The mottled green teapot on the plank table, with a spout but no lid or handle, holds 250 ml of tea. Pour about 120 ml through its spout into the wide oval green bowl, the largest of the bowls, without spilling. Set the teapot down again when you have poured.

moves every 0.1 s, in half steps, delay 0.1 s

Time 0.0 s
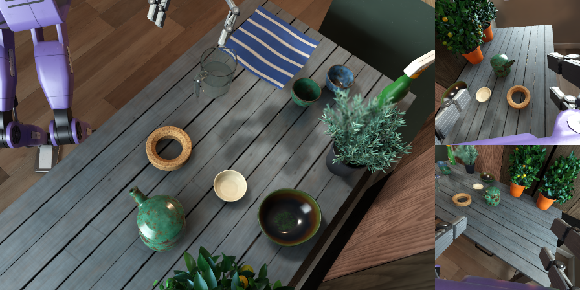C564 R362644307585547476473501404128e250674336 L494646378473555421406501533128e471660484

hold
L498502494500498500500
L495506486503496500500
L493512473507490503500
L489518454510486503500
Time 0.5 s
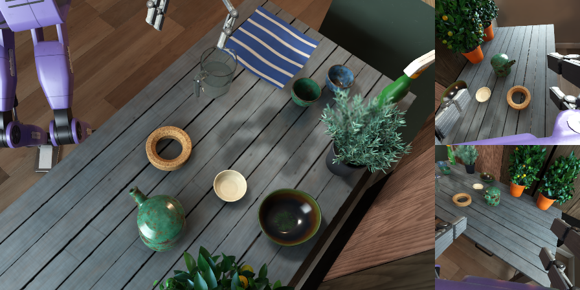C564 R363644307585547476473501404128e250674336 L493647375476556421404499529128e471658484

L483528436511480505500
L478540422514474505500
L475546417515470504500
L474550413518468504500
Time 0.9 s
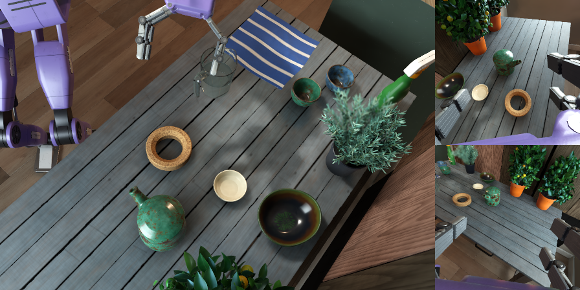C564 R363644307585547476473501404128e250673336 L488657356490566425400493507128e475646481

L474554413518468504500e543424444
L472558414516470505500e559464421
L475558414516468505500e566478403
L478558415516468505500e564480384
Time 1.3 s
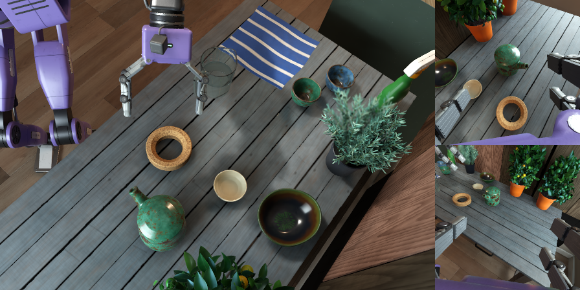C564 R363644307585547476473501404128e250673336 L483668339502574433402490485128e487635464

L479560416516468505500e557480375
L483558418516470505500
L489552427515474504500
L492546441514478502500e522490398
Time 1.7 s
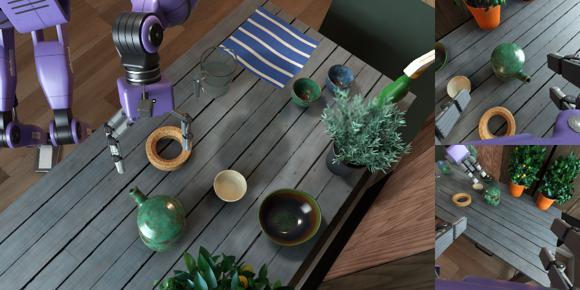C564 R363644307585547476473501404128e250673336 L479681322513583445408489462128e497629436

L495534459508482501500e513502426
L500520473504488499500
L501510487
L499504496
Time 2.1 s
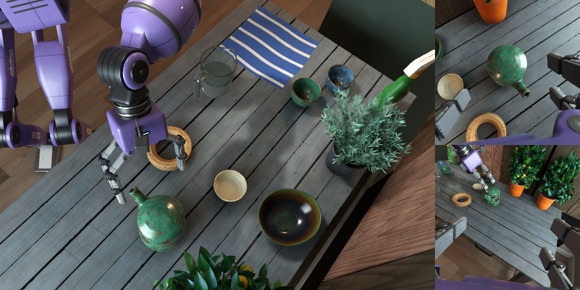C564 R363644307585547476473501404128e250673336 L478686315517585451412491453128e499629424

L500500500500500500500
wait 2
L502504499
L504512495
L506526488
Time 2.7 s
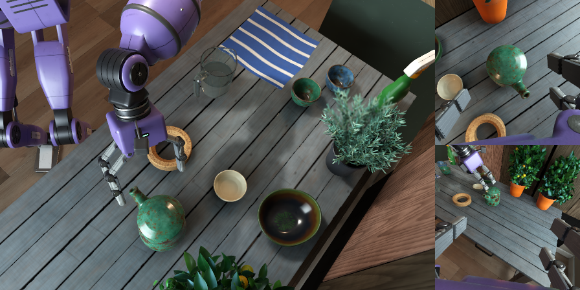C564 R363644307585546476473501404128e250674336 L479687315517585451412491453128e499629423

L508540480
L512554472
L514566465
L513568463
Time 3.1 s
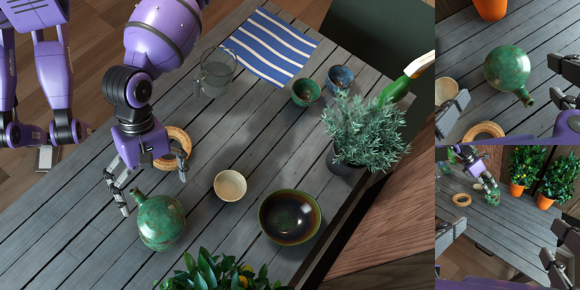C564 R363644307585547476473501404128e250674336 L481697310517585451412491453128e499628416

L513562466
L511552470
L508542474498500501460
L506532481
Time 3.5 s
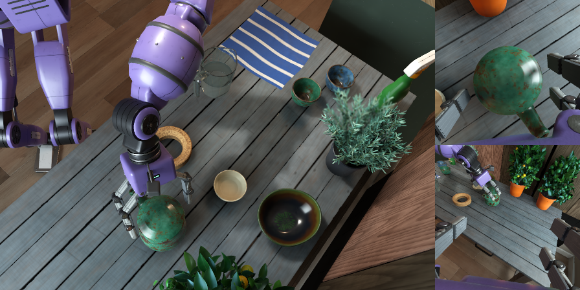C564 R363644307585547476473501404128e250673336 L483711302517585451412491453128e498628407

L503522488
L503512493
hold
hold
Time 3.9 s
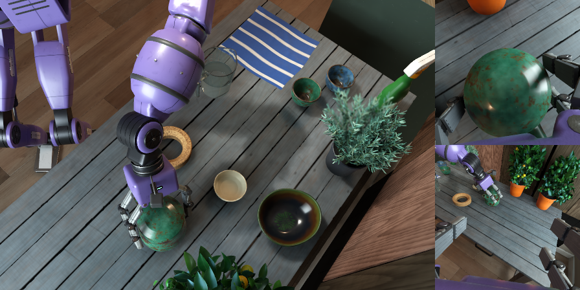C564 R363644307585547476473501404128e250674336 L485715300517585451412490453107e498628404

hold
hold
hold
hold
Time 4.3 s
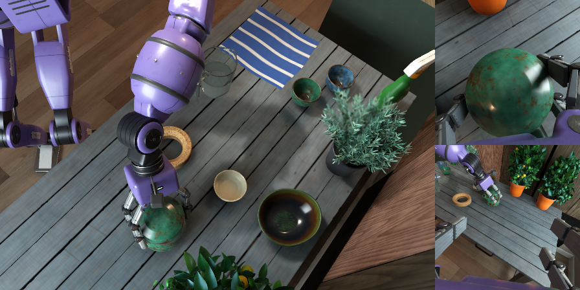C564 R363644307585547476473501404128e250674336 L485715300517585451412491453107e498628404

L497496500
L497492500
L497482500
L497472500
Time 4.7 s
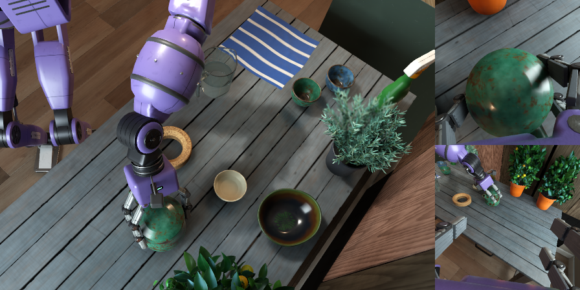C564 R363644307585547476473501404128e250674336 L484715300517585451412491453106e498628404

L499472498
L498476501
hold
L498490501
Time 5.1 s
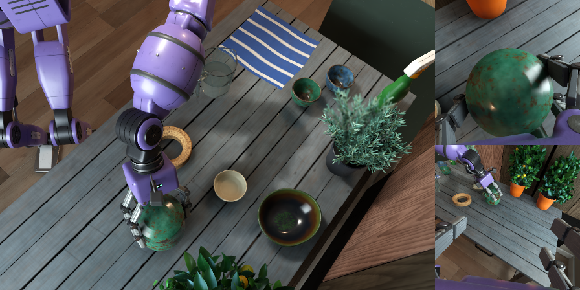C564 R363644307585547476473501404128e250674336 L484710300517585450412490453106e498628406

hold
hold
hold
L500494500500498500500
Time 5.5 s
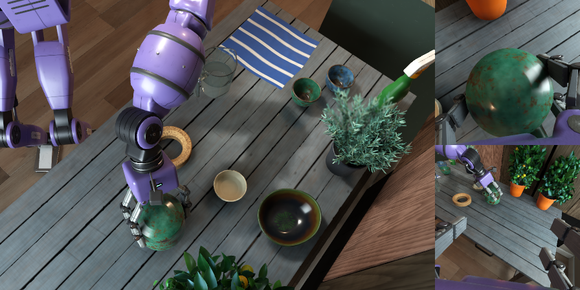C564 R363644307585547476473501404128e250674336 L484710300517585450412490453106e498628406

L500494500500492500500
L500494503500484500500
L498494504500478500500
L500496503502470499500
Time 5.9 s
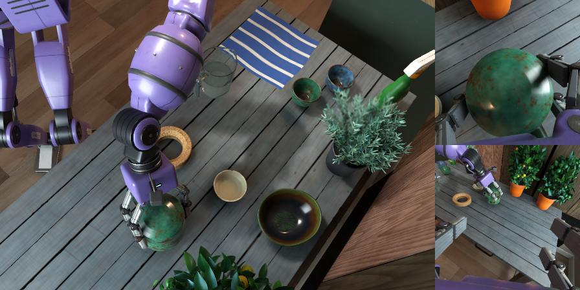C564 R363644307585547476473501404128e250674336 L484710300521585452417490445106e498628404

L500496503502462499500
L500494503502456499500
L500494503502454499500
L500496503502454499500
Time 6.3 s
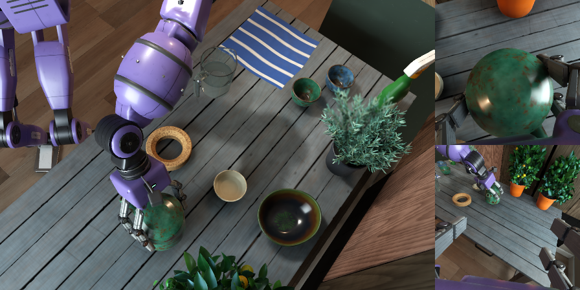C564 R363644307585547476473501404128e250673336 L485710300535585462437491423106e495626394

L500496503500454500500
L498498501500452500500
L498500501500452500500
L498502504500454500500
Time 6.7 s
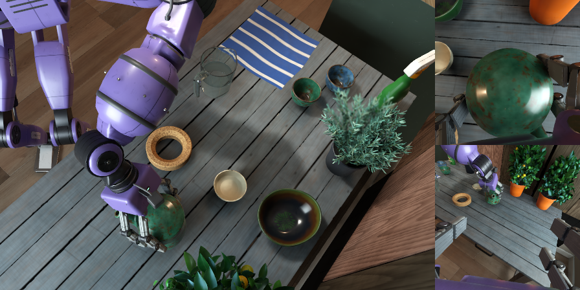C564 R363644307585547476473501404128e250673336 L485710300547586478470492405106e491625382

L498502504500454500500
L498504504500456500500e479508454
L497504502500460500500
L498504501500466500500
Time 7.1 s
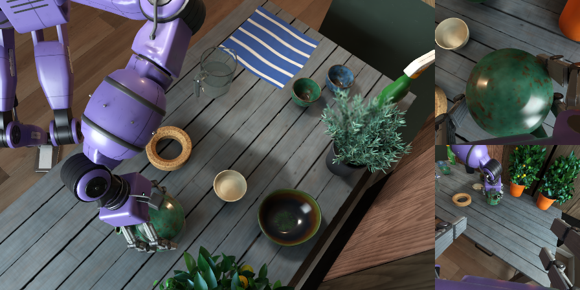C564 R363644307585547476473501404128e250673336 L485712301552586496505492400106e486626372

L498500501500474500500
L497500502500484500500
L498500501497490500500
L498502501
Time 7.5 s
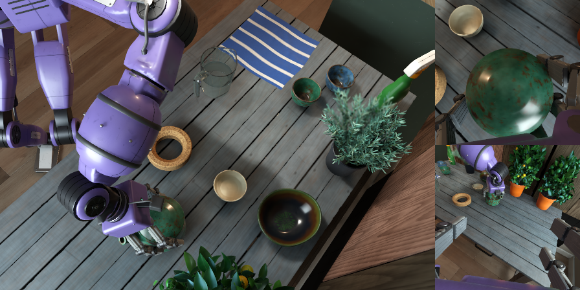C564 R363644307585547476473501404128e250673336 L485714301552586506523492403106e484626368

L498502501500500500500
hold
hold
L498494501500500500500
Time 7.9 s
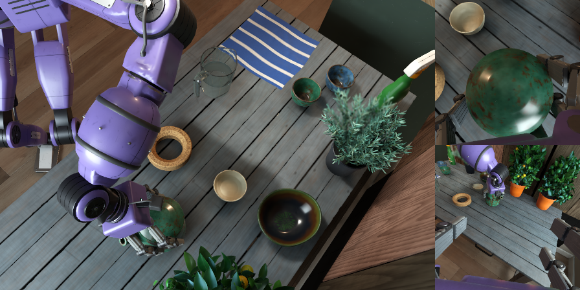C564 R363644307585547476473501404128e250673336 L485715301552585505524491403106e484627368

hold
hold
hold
L500500500500500500521
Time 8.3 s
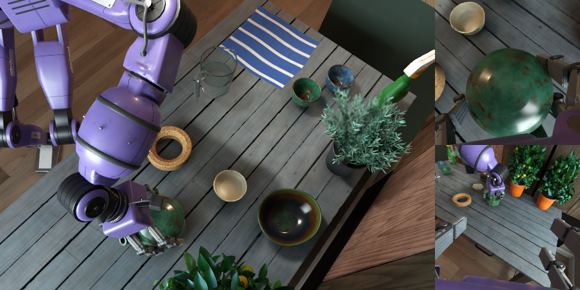C564 R363644307585547476473501404128e250673336 L485714301552585505524492403106e484626368

hold
hold
hold
hold
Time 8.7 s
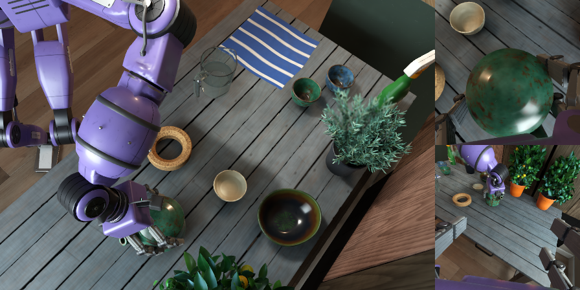C564 R363644307585547476473501404128e250673336 L485715301552585505524491403107e484626368

hold
hold
hold
L500500500
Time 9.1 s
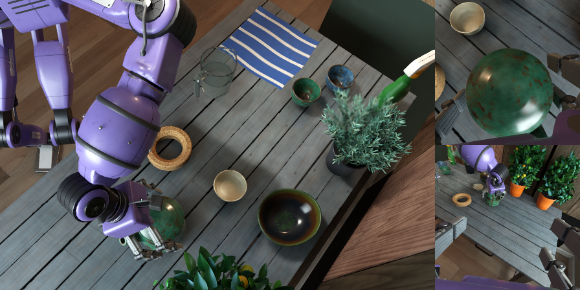C564 R363644307585547476473501404128e250673336 L485714301552585505524492403128e484626368

L497496500
L492490499
L484476499
L476460498
L470442499501502502500
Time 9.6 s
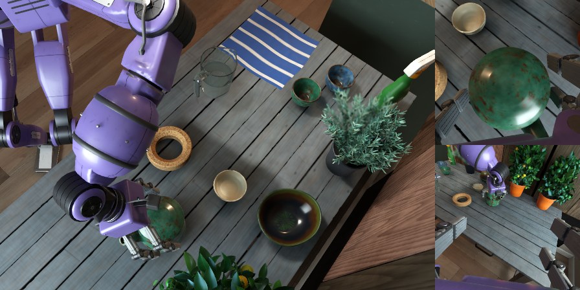C564 R363644307585547476473501404128e250673336 L482711301552585505524491403128e483625368

L470428502503506500500
L479432505500522497500
L492448506500542497500
L504464509500552497500
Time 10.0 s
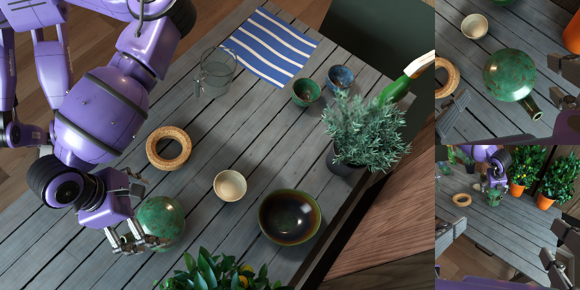C564 R362644307585546476473501404128e250674336 L477696302553585499511491401128e486620375

L510476510499556496500
L513482511499556496500
L514486512499554496500
L517488513498554497500
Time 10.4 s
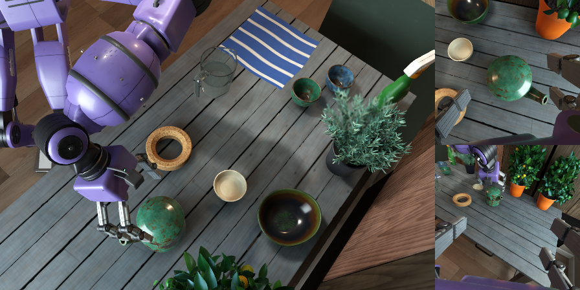C564 R362644307585546476473501404128e250674336 L479691304550583476468492406128e493623391

L517490513498554497500
L518494514498554497500
L519498513496554498500e516526594
L519498513497554500500
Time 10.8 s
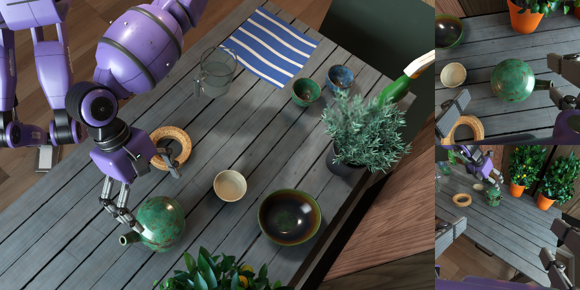C564 R363644307585546476473501404128e250674336 L482689307537582456432491427128e499629411

L521500515499556498500
L519502513496556498500
L519504513494554499500
L519506513496554501500
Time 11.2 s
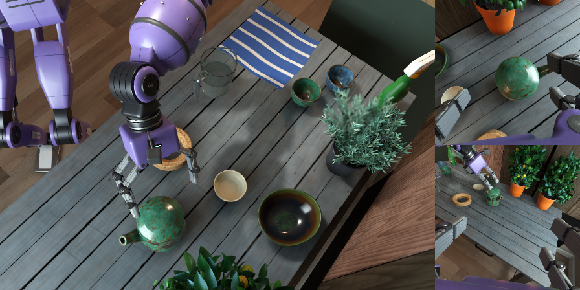C564 R363644307585546476473501404128e250674336 L487689310516580442408491463128e499635428

L519506513496556501500e494512544
L517508513496556501500
L517512513497554500500
L515514511497552500500
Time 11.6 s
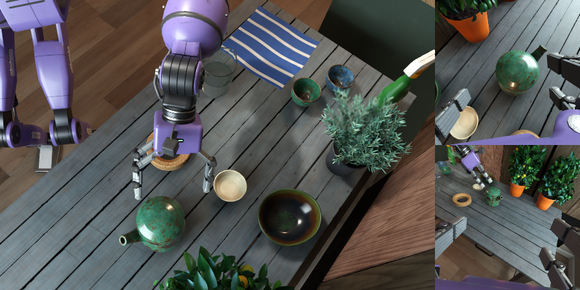C564 R362644307585546476473501404128e250673336 L491691313489578439401490505128e499639435

L513514508497550500500
L508512504496542501500
L504512502497532502500
L501510502500522500500
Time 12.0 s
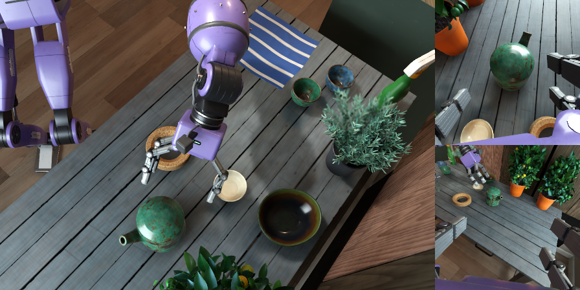C564 R363644307585547476473501404128e250673336 L493694314468576444408490539128e500643432

L500506500500514500500
L499502498500506500500
hold
hold
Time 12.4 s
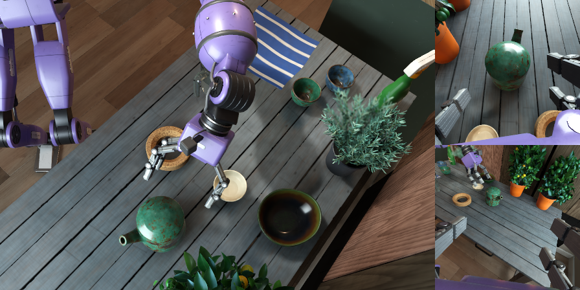C564 R363644307585547476473501404128e250673336 L493695314463576447412490547128e500644430

L496506495
L493514490
L486524481
L480536472
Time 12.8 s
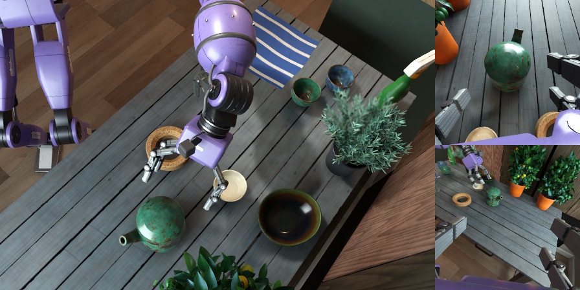C564 R363644307585547476473501404128e250673336 L492697313463576447412490547128e500643427

L474550464500502500500
L472558458
L473554460
L475548466
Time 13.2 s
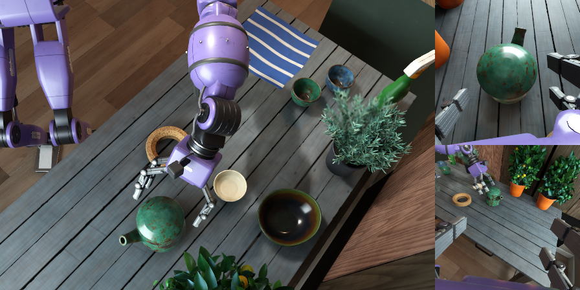C564 R363644307585547476473501404128e250673336 L485710303462576448413490548128e501639417

L480542472
L485534476499498498461
L490524483
L492516489500500500500
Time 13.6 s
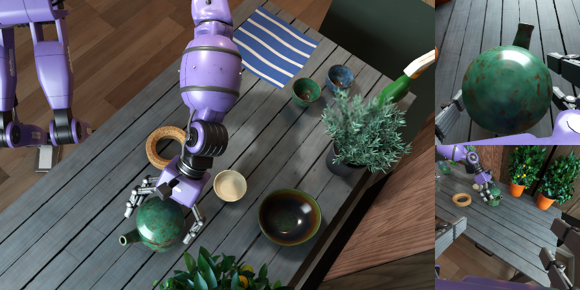C564 R363644307585547476473501404128e250673336 L482717298463576447412490547128e500635407

L496508495
hold
hold
hold
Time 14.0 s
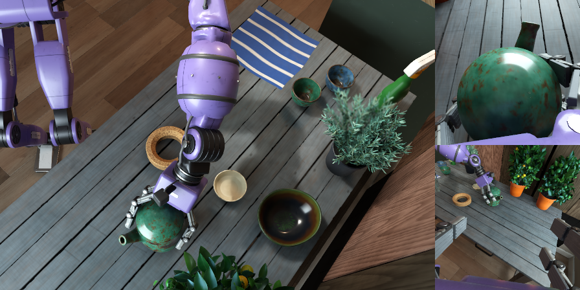C564 R363644307585547476473501404128e250673336 L482718297464577447412491547108e499634405

hold
hold
hold
L497496502
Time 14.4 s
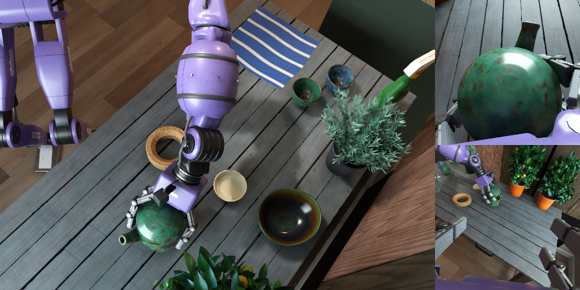C564 R363644307585547476473501404128e250673336 L481718297464577447412491547108e499634405

L498486501
L498468501
L499454498
L500456500
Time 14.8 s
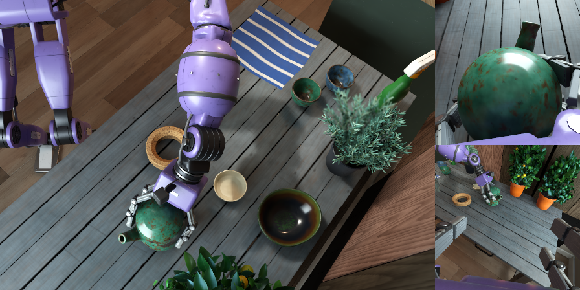C564 R363644307585547476473501404128e250673336 L481714298463577447412490547107e500635409

L502468499
L502482499
hold
hold
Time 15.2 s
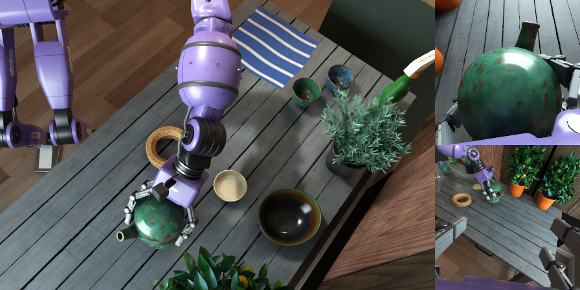C564 R363644307585547476473501404128e250673336 L481710298463577447412490547107e500636410

hold
hold
hold
L498494501
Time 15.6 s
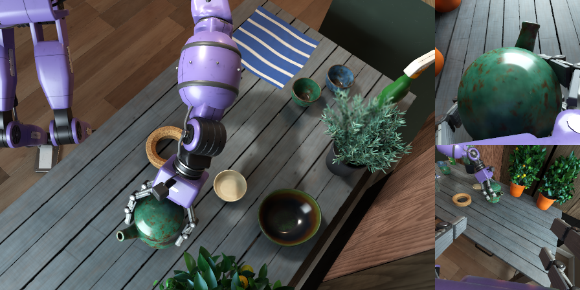C564 R363644307585547476473501404128e250673336 L481710297463576447412490547107e500636410

hold
hold
hold
L501488502
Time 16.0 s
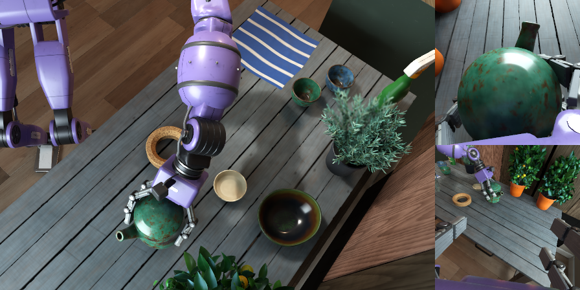C564 R363644307585547476473501404128e250673336 L481710297463576447412490547107e500636410

L505480504500498500500
L513474508499494498500e501502522
L522470514499488498500
L532470521502480499500
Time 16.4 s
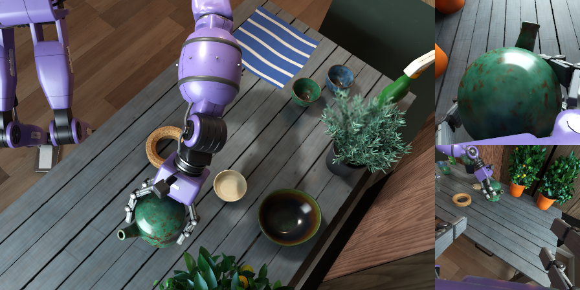C564 R363644307585547476473501404128e250673336 L483706298465576446411491544107e500637415

L541472522499474498500
L548474525499470498500
L550476528500468500500
L549480531500466500500
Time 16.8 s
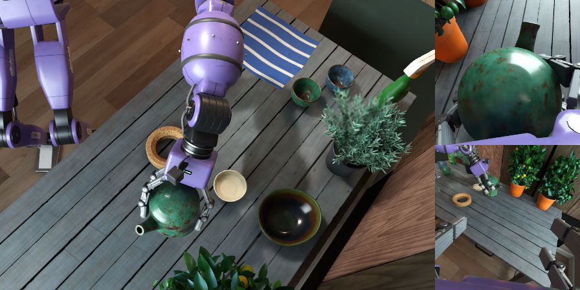C564 R363644307585546476473501404128e250674336 L493701303479577439403492524107e500640425

L548482529500464500500
L547484528500464500500
L546486526500466500500
L544488527503466500500
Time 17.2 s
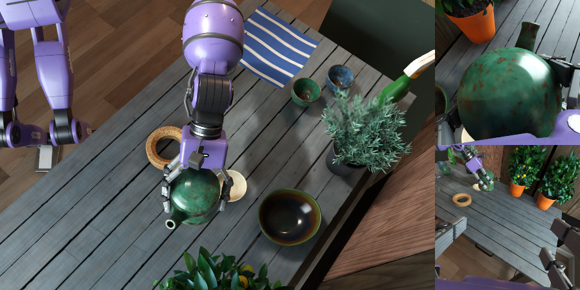C564 R363644307585546476473501404128e250674336 L504698310496577436400492497107e499640434

L544486527503464500500
L542488527506464498500e495482511
L543490528509466499500
L543492528510466497500
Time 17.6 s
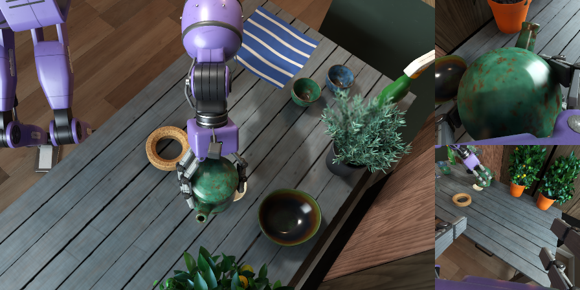C564 R363644307585547476473501404128e250674336 L514696316514579440405493469107e498637436

L543492528512466499500
L541492530514468499500
L541494530516468501500
L542496531517468503500
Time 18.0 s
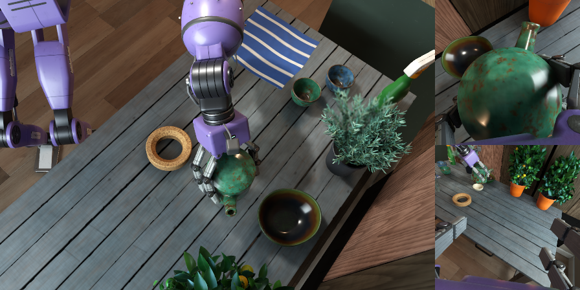C564 R363644307585547476473501404128e250674336 L524696322528584453416498446107e498635434

L543496533520470503500
L545498534520470503500
L545500534518472504500
L542502534516476505500
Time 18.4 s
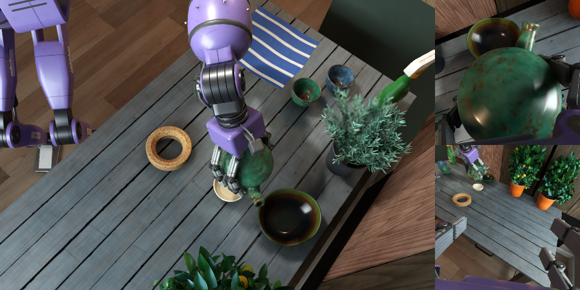C564 R363644307585547476473501404128e250673336 L536696330535590475433506426107e499633428

L539506531515480507500
L536512526514486505500e501490474
L531514522512494503500e500490480
L519512516507500503500e500494490
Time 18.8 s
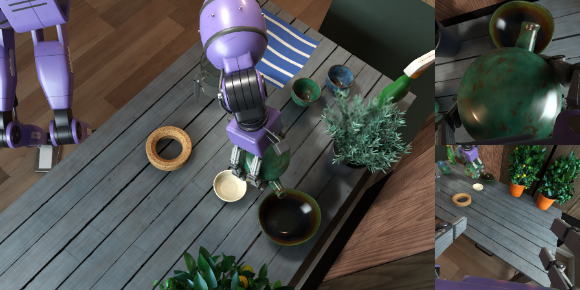C564 R363644307585547476473501404128e250673336 L544699335534593488441511420107e499631423

L510508510504500502500
hold
hold
hold
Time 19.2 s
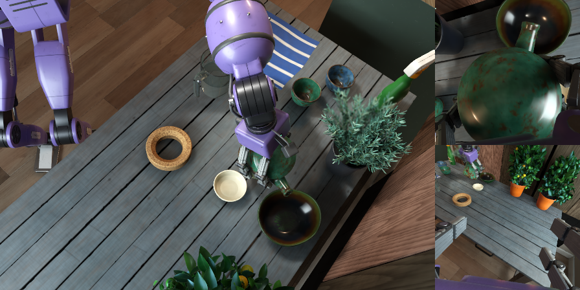C564 R363644307585547476473501404128e250673336 L546702337533594490441512420107e499631422

hold
hold
hold
L497494500504500502500
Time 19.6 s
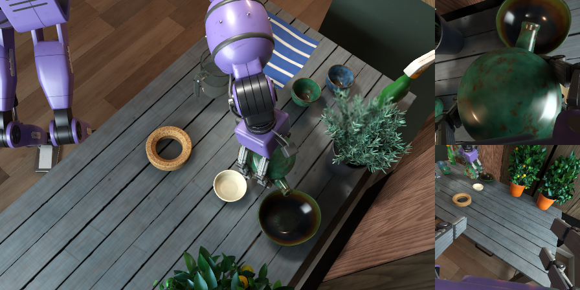C564 R363644307585547476473501404128e250673336 L546702337533594490441512420107e499631422

L498494501508500504500
L498492501513500508500
L496492501517500510500
L497492500519500509500
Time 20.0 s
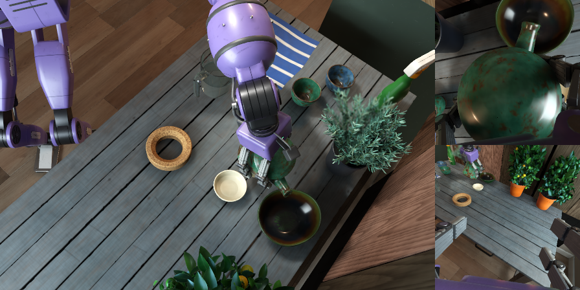C564 R363644307585547476473501404128e250673336 L546701337528596497440515421107e499629415

L499494498517500507500
L500496500515500507500
L500494500514500505500
L500492500512500506500
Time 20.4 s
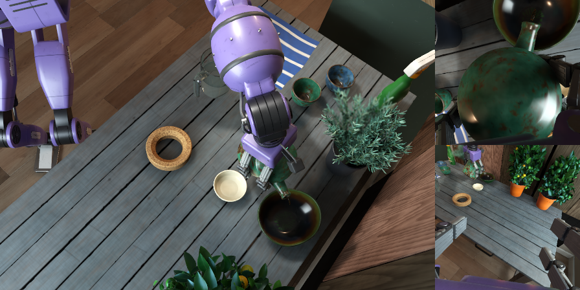C564 R363644307585547476473501404128e250673336 L546702337523597510439522424107e498628406

L499490498511500505500
L499490498507500503500
L496492498505500504500
L498492501504500502500
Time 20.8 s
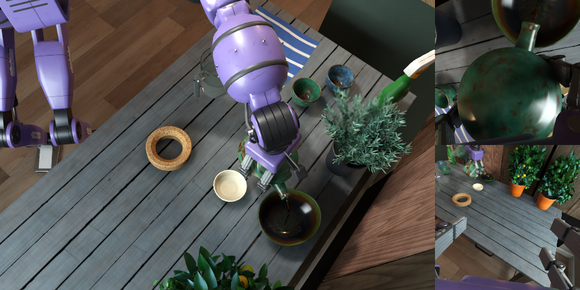C564 R363644307585547476473501404128e250673336 L546701336519597516439525425107e497627401

L499492498503500500500
hold
L498494501
hold
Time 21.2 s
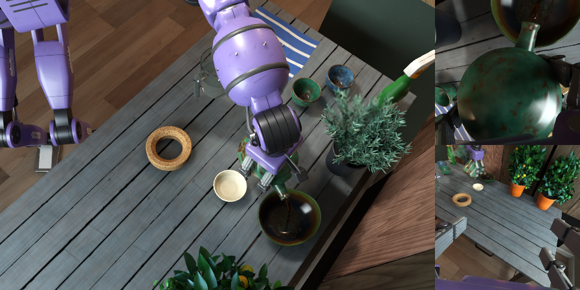C564 R363644307585547476473501404128e250673336 L546701336519597518438526426107e497627400

hold
L499494498501500502500
hold
hold
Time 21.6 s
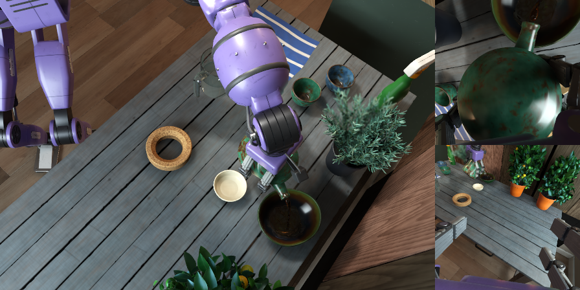C564 R363644307585547476473501404128e250673336 L546701336518597518438526426107e497627399

hold
L498492501
hold
hold
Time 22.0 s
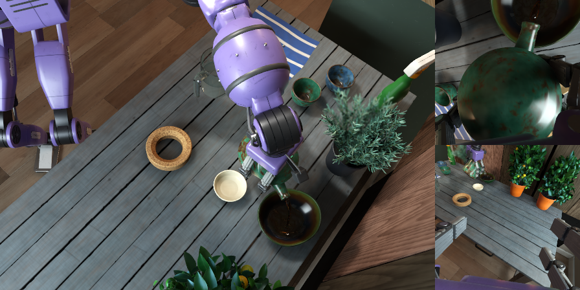C564 R363644307585547476473501404128e250673336 L546701336518597518438526426107e497627399

hold
hold
hold
hold
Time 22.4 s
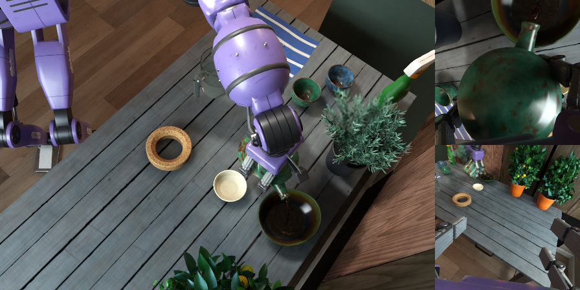C564 R363644307585547476473501404128e250673336 L546701336518597518438526426107e497627399

hold
hold
hold
hold
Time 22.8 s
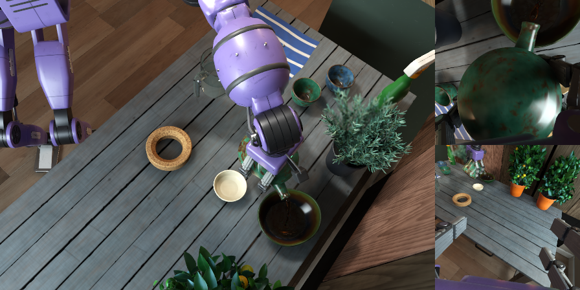C564 R363644307585547476473501404128e250673336 L546701336518597518438526426107e497627399

hold
hold
hold
hold
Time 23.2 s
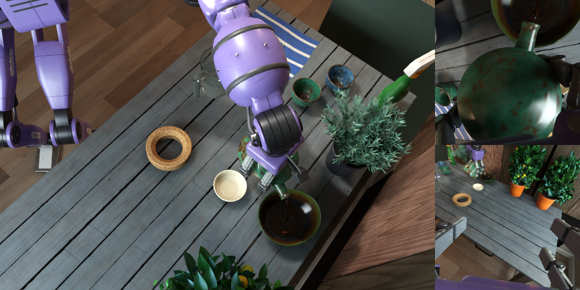C564 R363644307585547476473501404128e250673336 L546701336518597518438526426107e497627399

hold
hold
hold
hold
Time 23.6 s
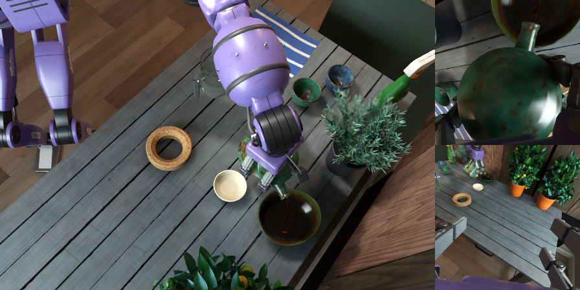C564 R363644307585547476473501404128e250673336 L546701336518597518438526426107e497627399

hold
hold
hold
hold
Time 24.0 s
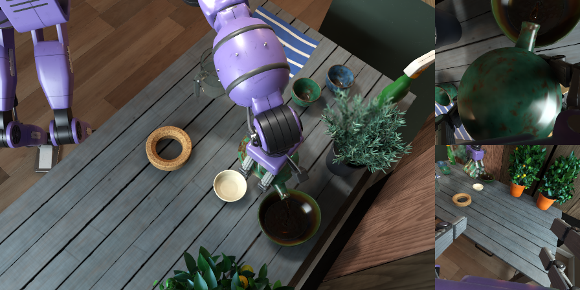C564 R363644307585547476473501404128e250673336 L546701336518597518438526426107e497627399

hold
hold
hold
hold
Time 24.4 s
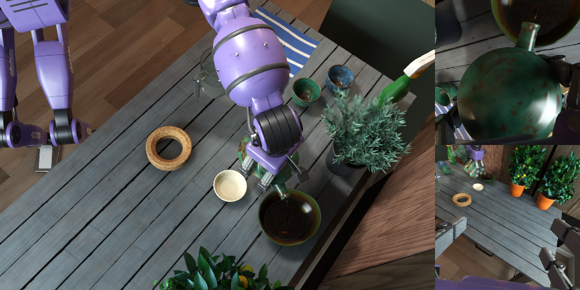C564 R363644307585547476473501404128e250673336 L546701336518597518438526426107e497627399

hold
hold
L498496501497500500500
L498498501493500497500
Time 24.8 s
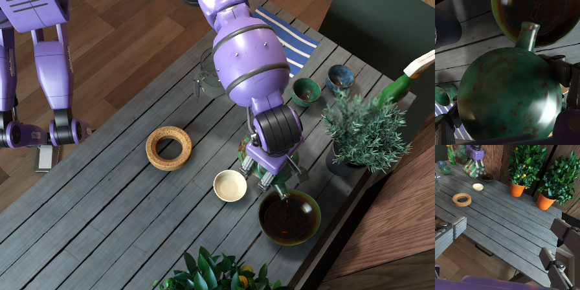C564 R363644307585547476473501404128e250673336 L546701336519597518438526426107e497627400

L497498502489500495500
L497496502488500494500
L498496504483500493500
L498496501477500489500
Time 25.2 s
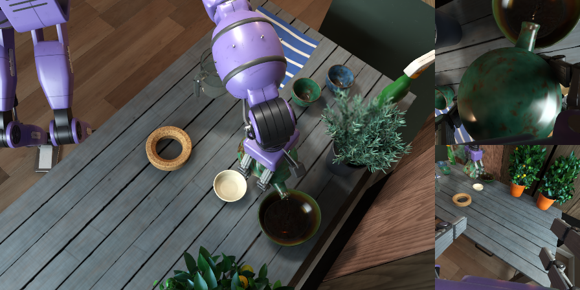C564 R363644307585547476473501404128e250673336 L546701337523597510440522423107e498628409

L497494500475500489500
L493490497475500489500
L480478490477502489500
L463468480480502492500e498502538
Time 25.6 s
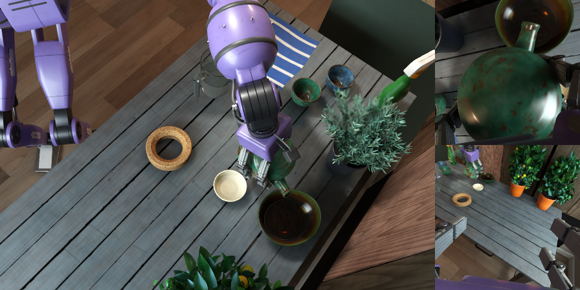C564 R363644307585547476473501404128e250673336 L544700336533594489441512420107e499632423

L447470467480506492500
L435480461477512489500
L427488454473516490500
L424492454471518491500
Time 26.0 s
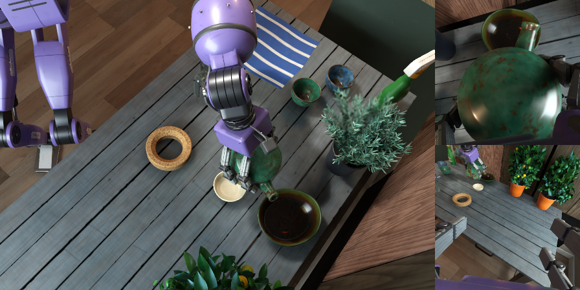C564 R363644307585547476473501404128e250673336 L533696328539588473437504423107e499633430

L420498451473522493500
L414502449476526495500e499504506
L409508450483526497500e501496487
L406512449492526499500
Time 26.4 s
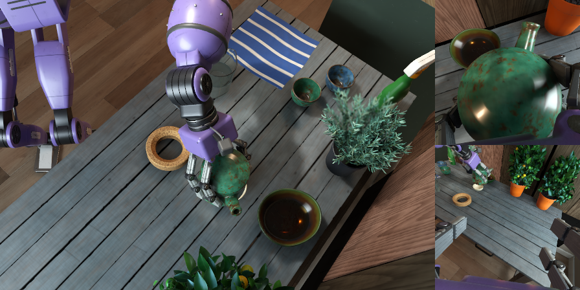C564 R363644307585547476473501404128e250673336 L515697317537578449424493435107e499634431

L408516448496526501500
L412522453498524501500
L425528461501520502500
L437532467501516502500
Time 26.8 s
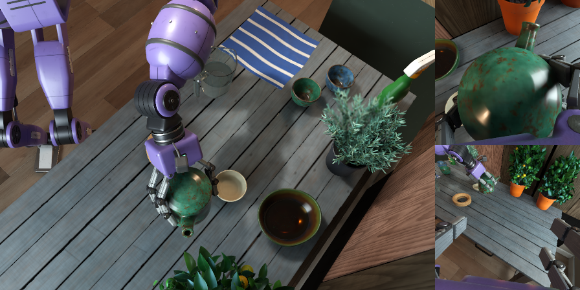C564 R363644307585547476473501404128e250673336 L495702306527576441414492450107e500633420

L458536479501510502500
L479538491500506500500
L492538499
L498534501
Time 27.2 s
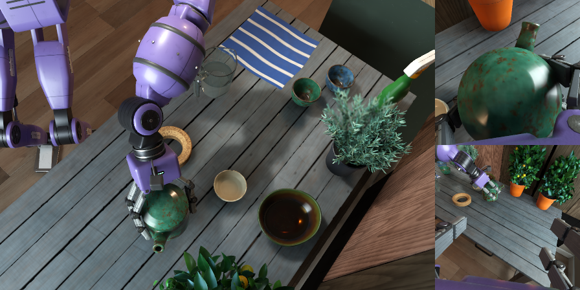C564 R363644307585547476473501404128e250673336 L487711302522576439410491457107e499631412

L502526503
L502520503
L500512503
L500506503
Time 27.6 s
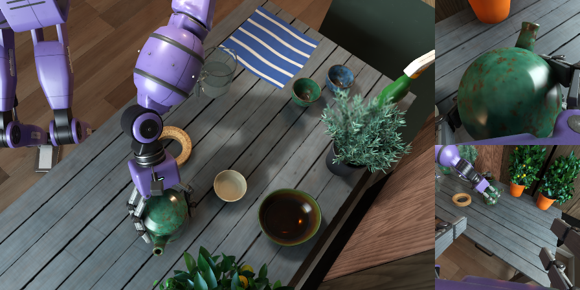C564 R363644307585547476473501404128e250673336 L487718302522576439410491456107e499631409

hold
hold
hold
L498496501500500500500
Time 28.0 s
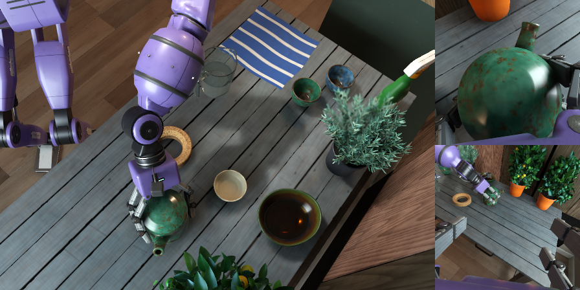C564 R363644307585547476473501404128e250673336 L487718302522577440410491456107e499631409

hold
hold
hold
L500500500500500500519
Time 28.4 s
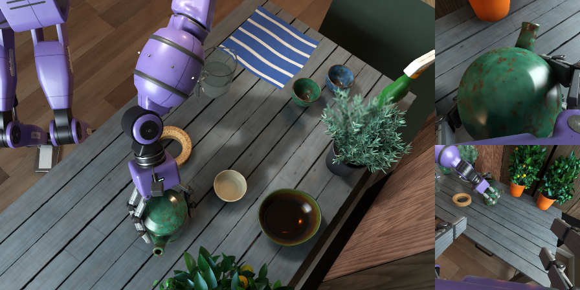C564 R363644307585547476473501404128e250673336 L487718302522577440410491456107e499631409

hold
hold
hold
hold
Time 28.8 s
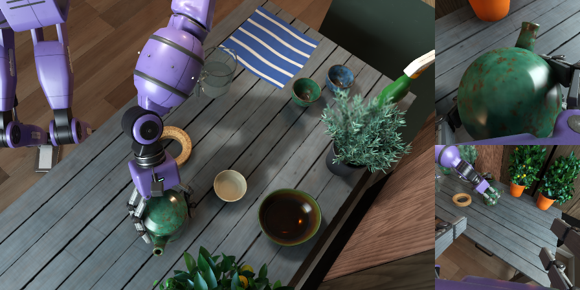C564 R363644307585547476473501404128e250673336 L487718302522577439410491456118e499631409

hold
hold
hold
L500498503
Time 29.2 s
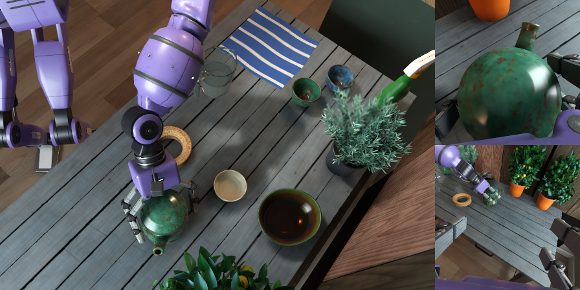C564 R363644307585547476473501404128e250673336 L487718302522577440410491456128e499631409

L497492507
L493482515
L490468527502500499500
L485452538
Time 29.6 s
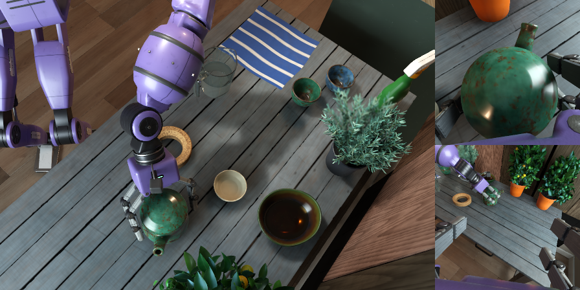C564 R363644307585547476473501404128e250673336 L486715304522577440410491456128e499632415

L482434547
L481422553e497518574
L482416550e494512566
L483420542e493510552
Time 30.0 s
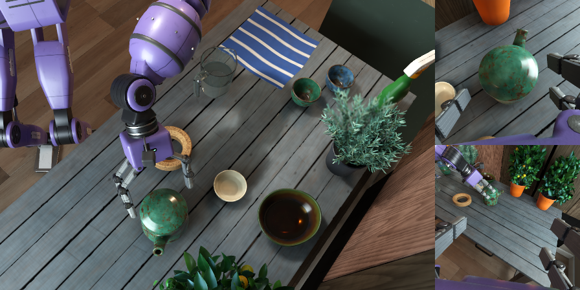C564 R363644307585546476473501404128e250674336 L482700315522577440410492456128e499636431

L486432532e494508536
L491446521e496508522
L497464512e497502510
L499480506
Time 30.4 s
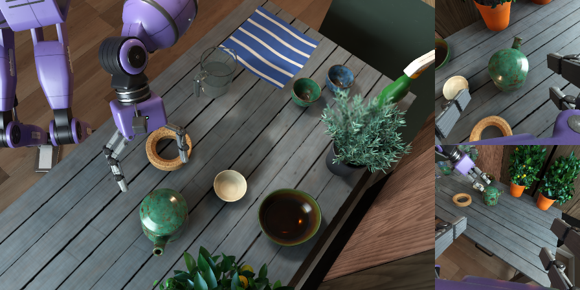C564 R363644307585546476473501404128e250674336 L479685322522577440410492456128e498638437

L500492503
L500498500
hold
hold
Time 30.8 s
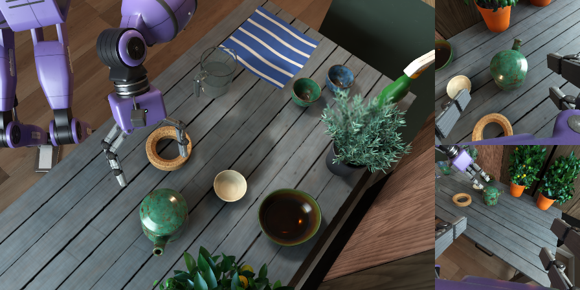C564 R363644307585547476473501404128e250673336 L479684322522577440410492456128e498638437

hold
hold
hold
hold
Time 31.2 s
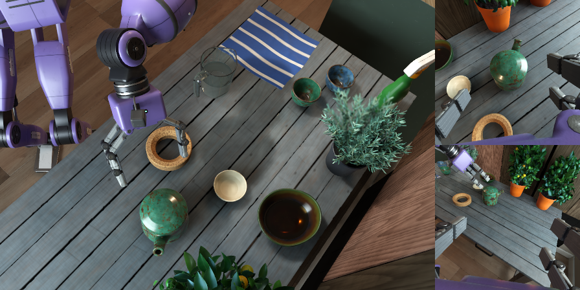C564 R363644307585547476473501404128e250673336 L479684322522577440410492456128e498638437

hold
hold
hold
hold
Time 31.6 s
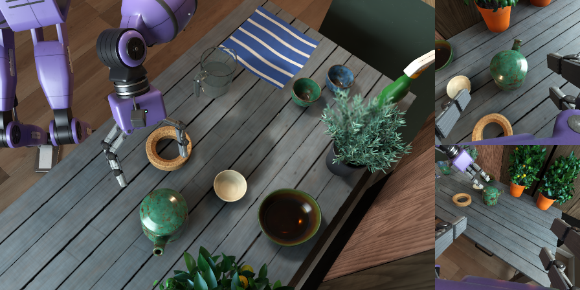C564 R363644307585547476473501404128e250673336 L479684322522577440410492456128e498638437

hold
hold
hold
hold
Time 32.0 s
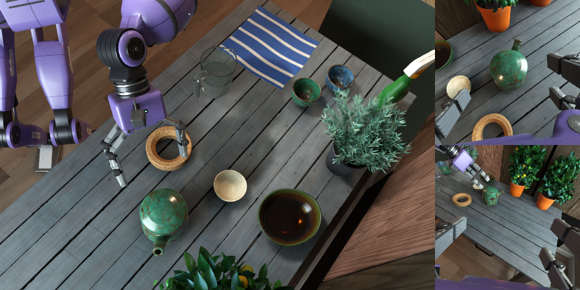C564 R363644307585547476473501404128e250673336 L479684322522577440410492456128e498638437

hold
hold
hold
hold
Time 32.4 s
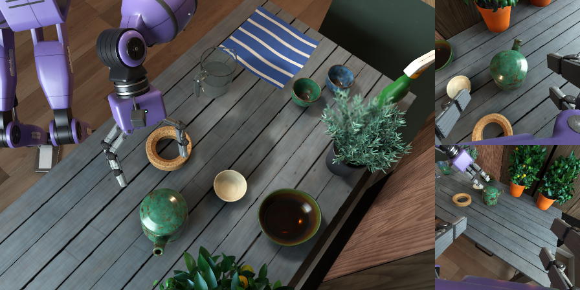C564 R363644307585547476473501404128e250673336 L479684322522577440410492456128e498638437

hold
hold
hold
hold
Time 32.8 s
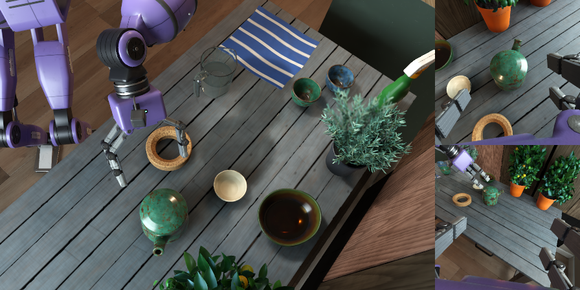C564 R363644307585547476473501404128e250673336 L479684322522577440410492456128e498638437

done
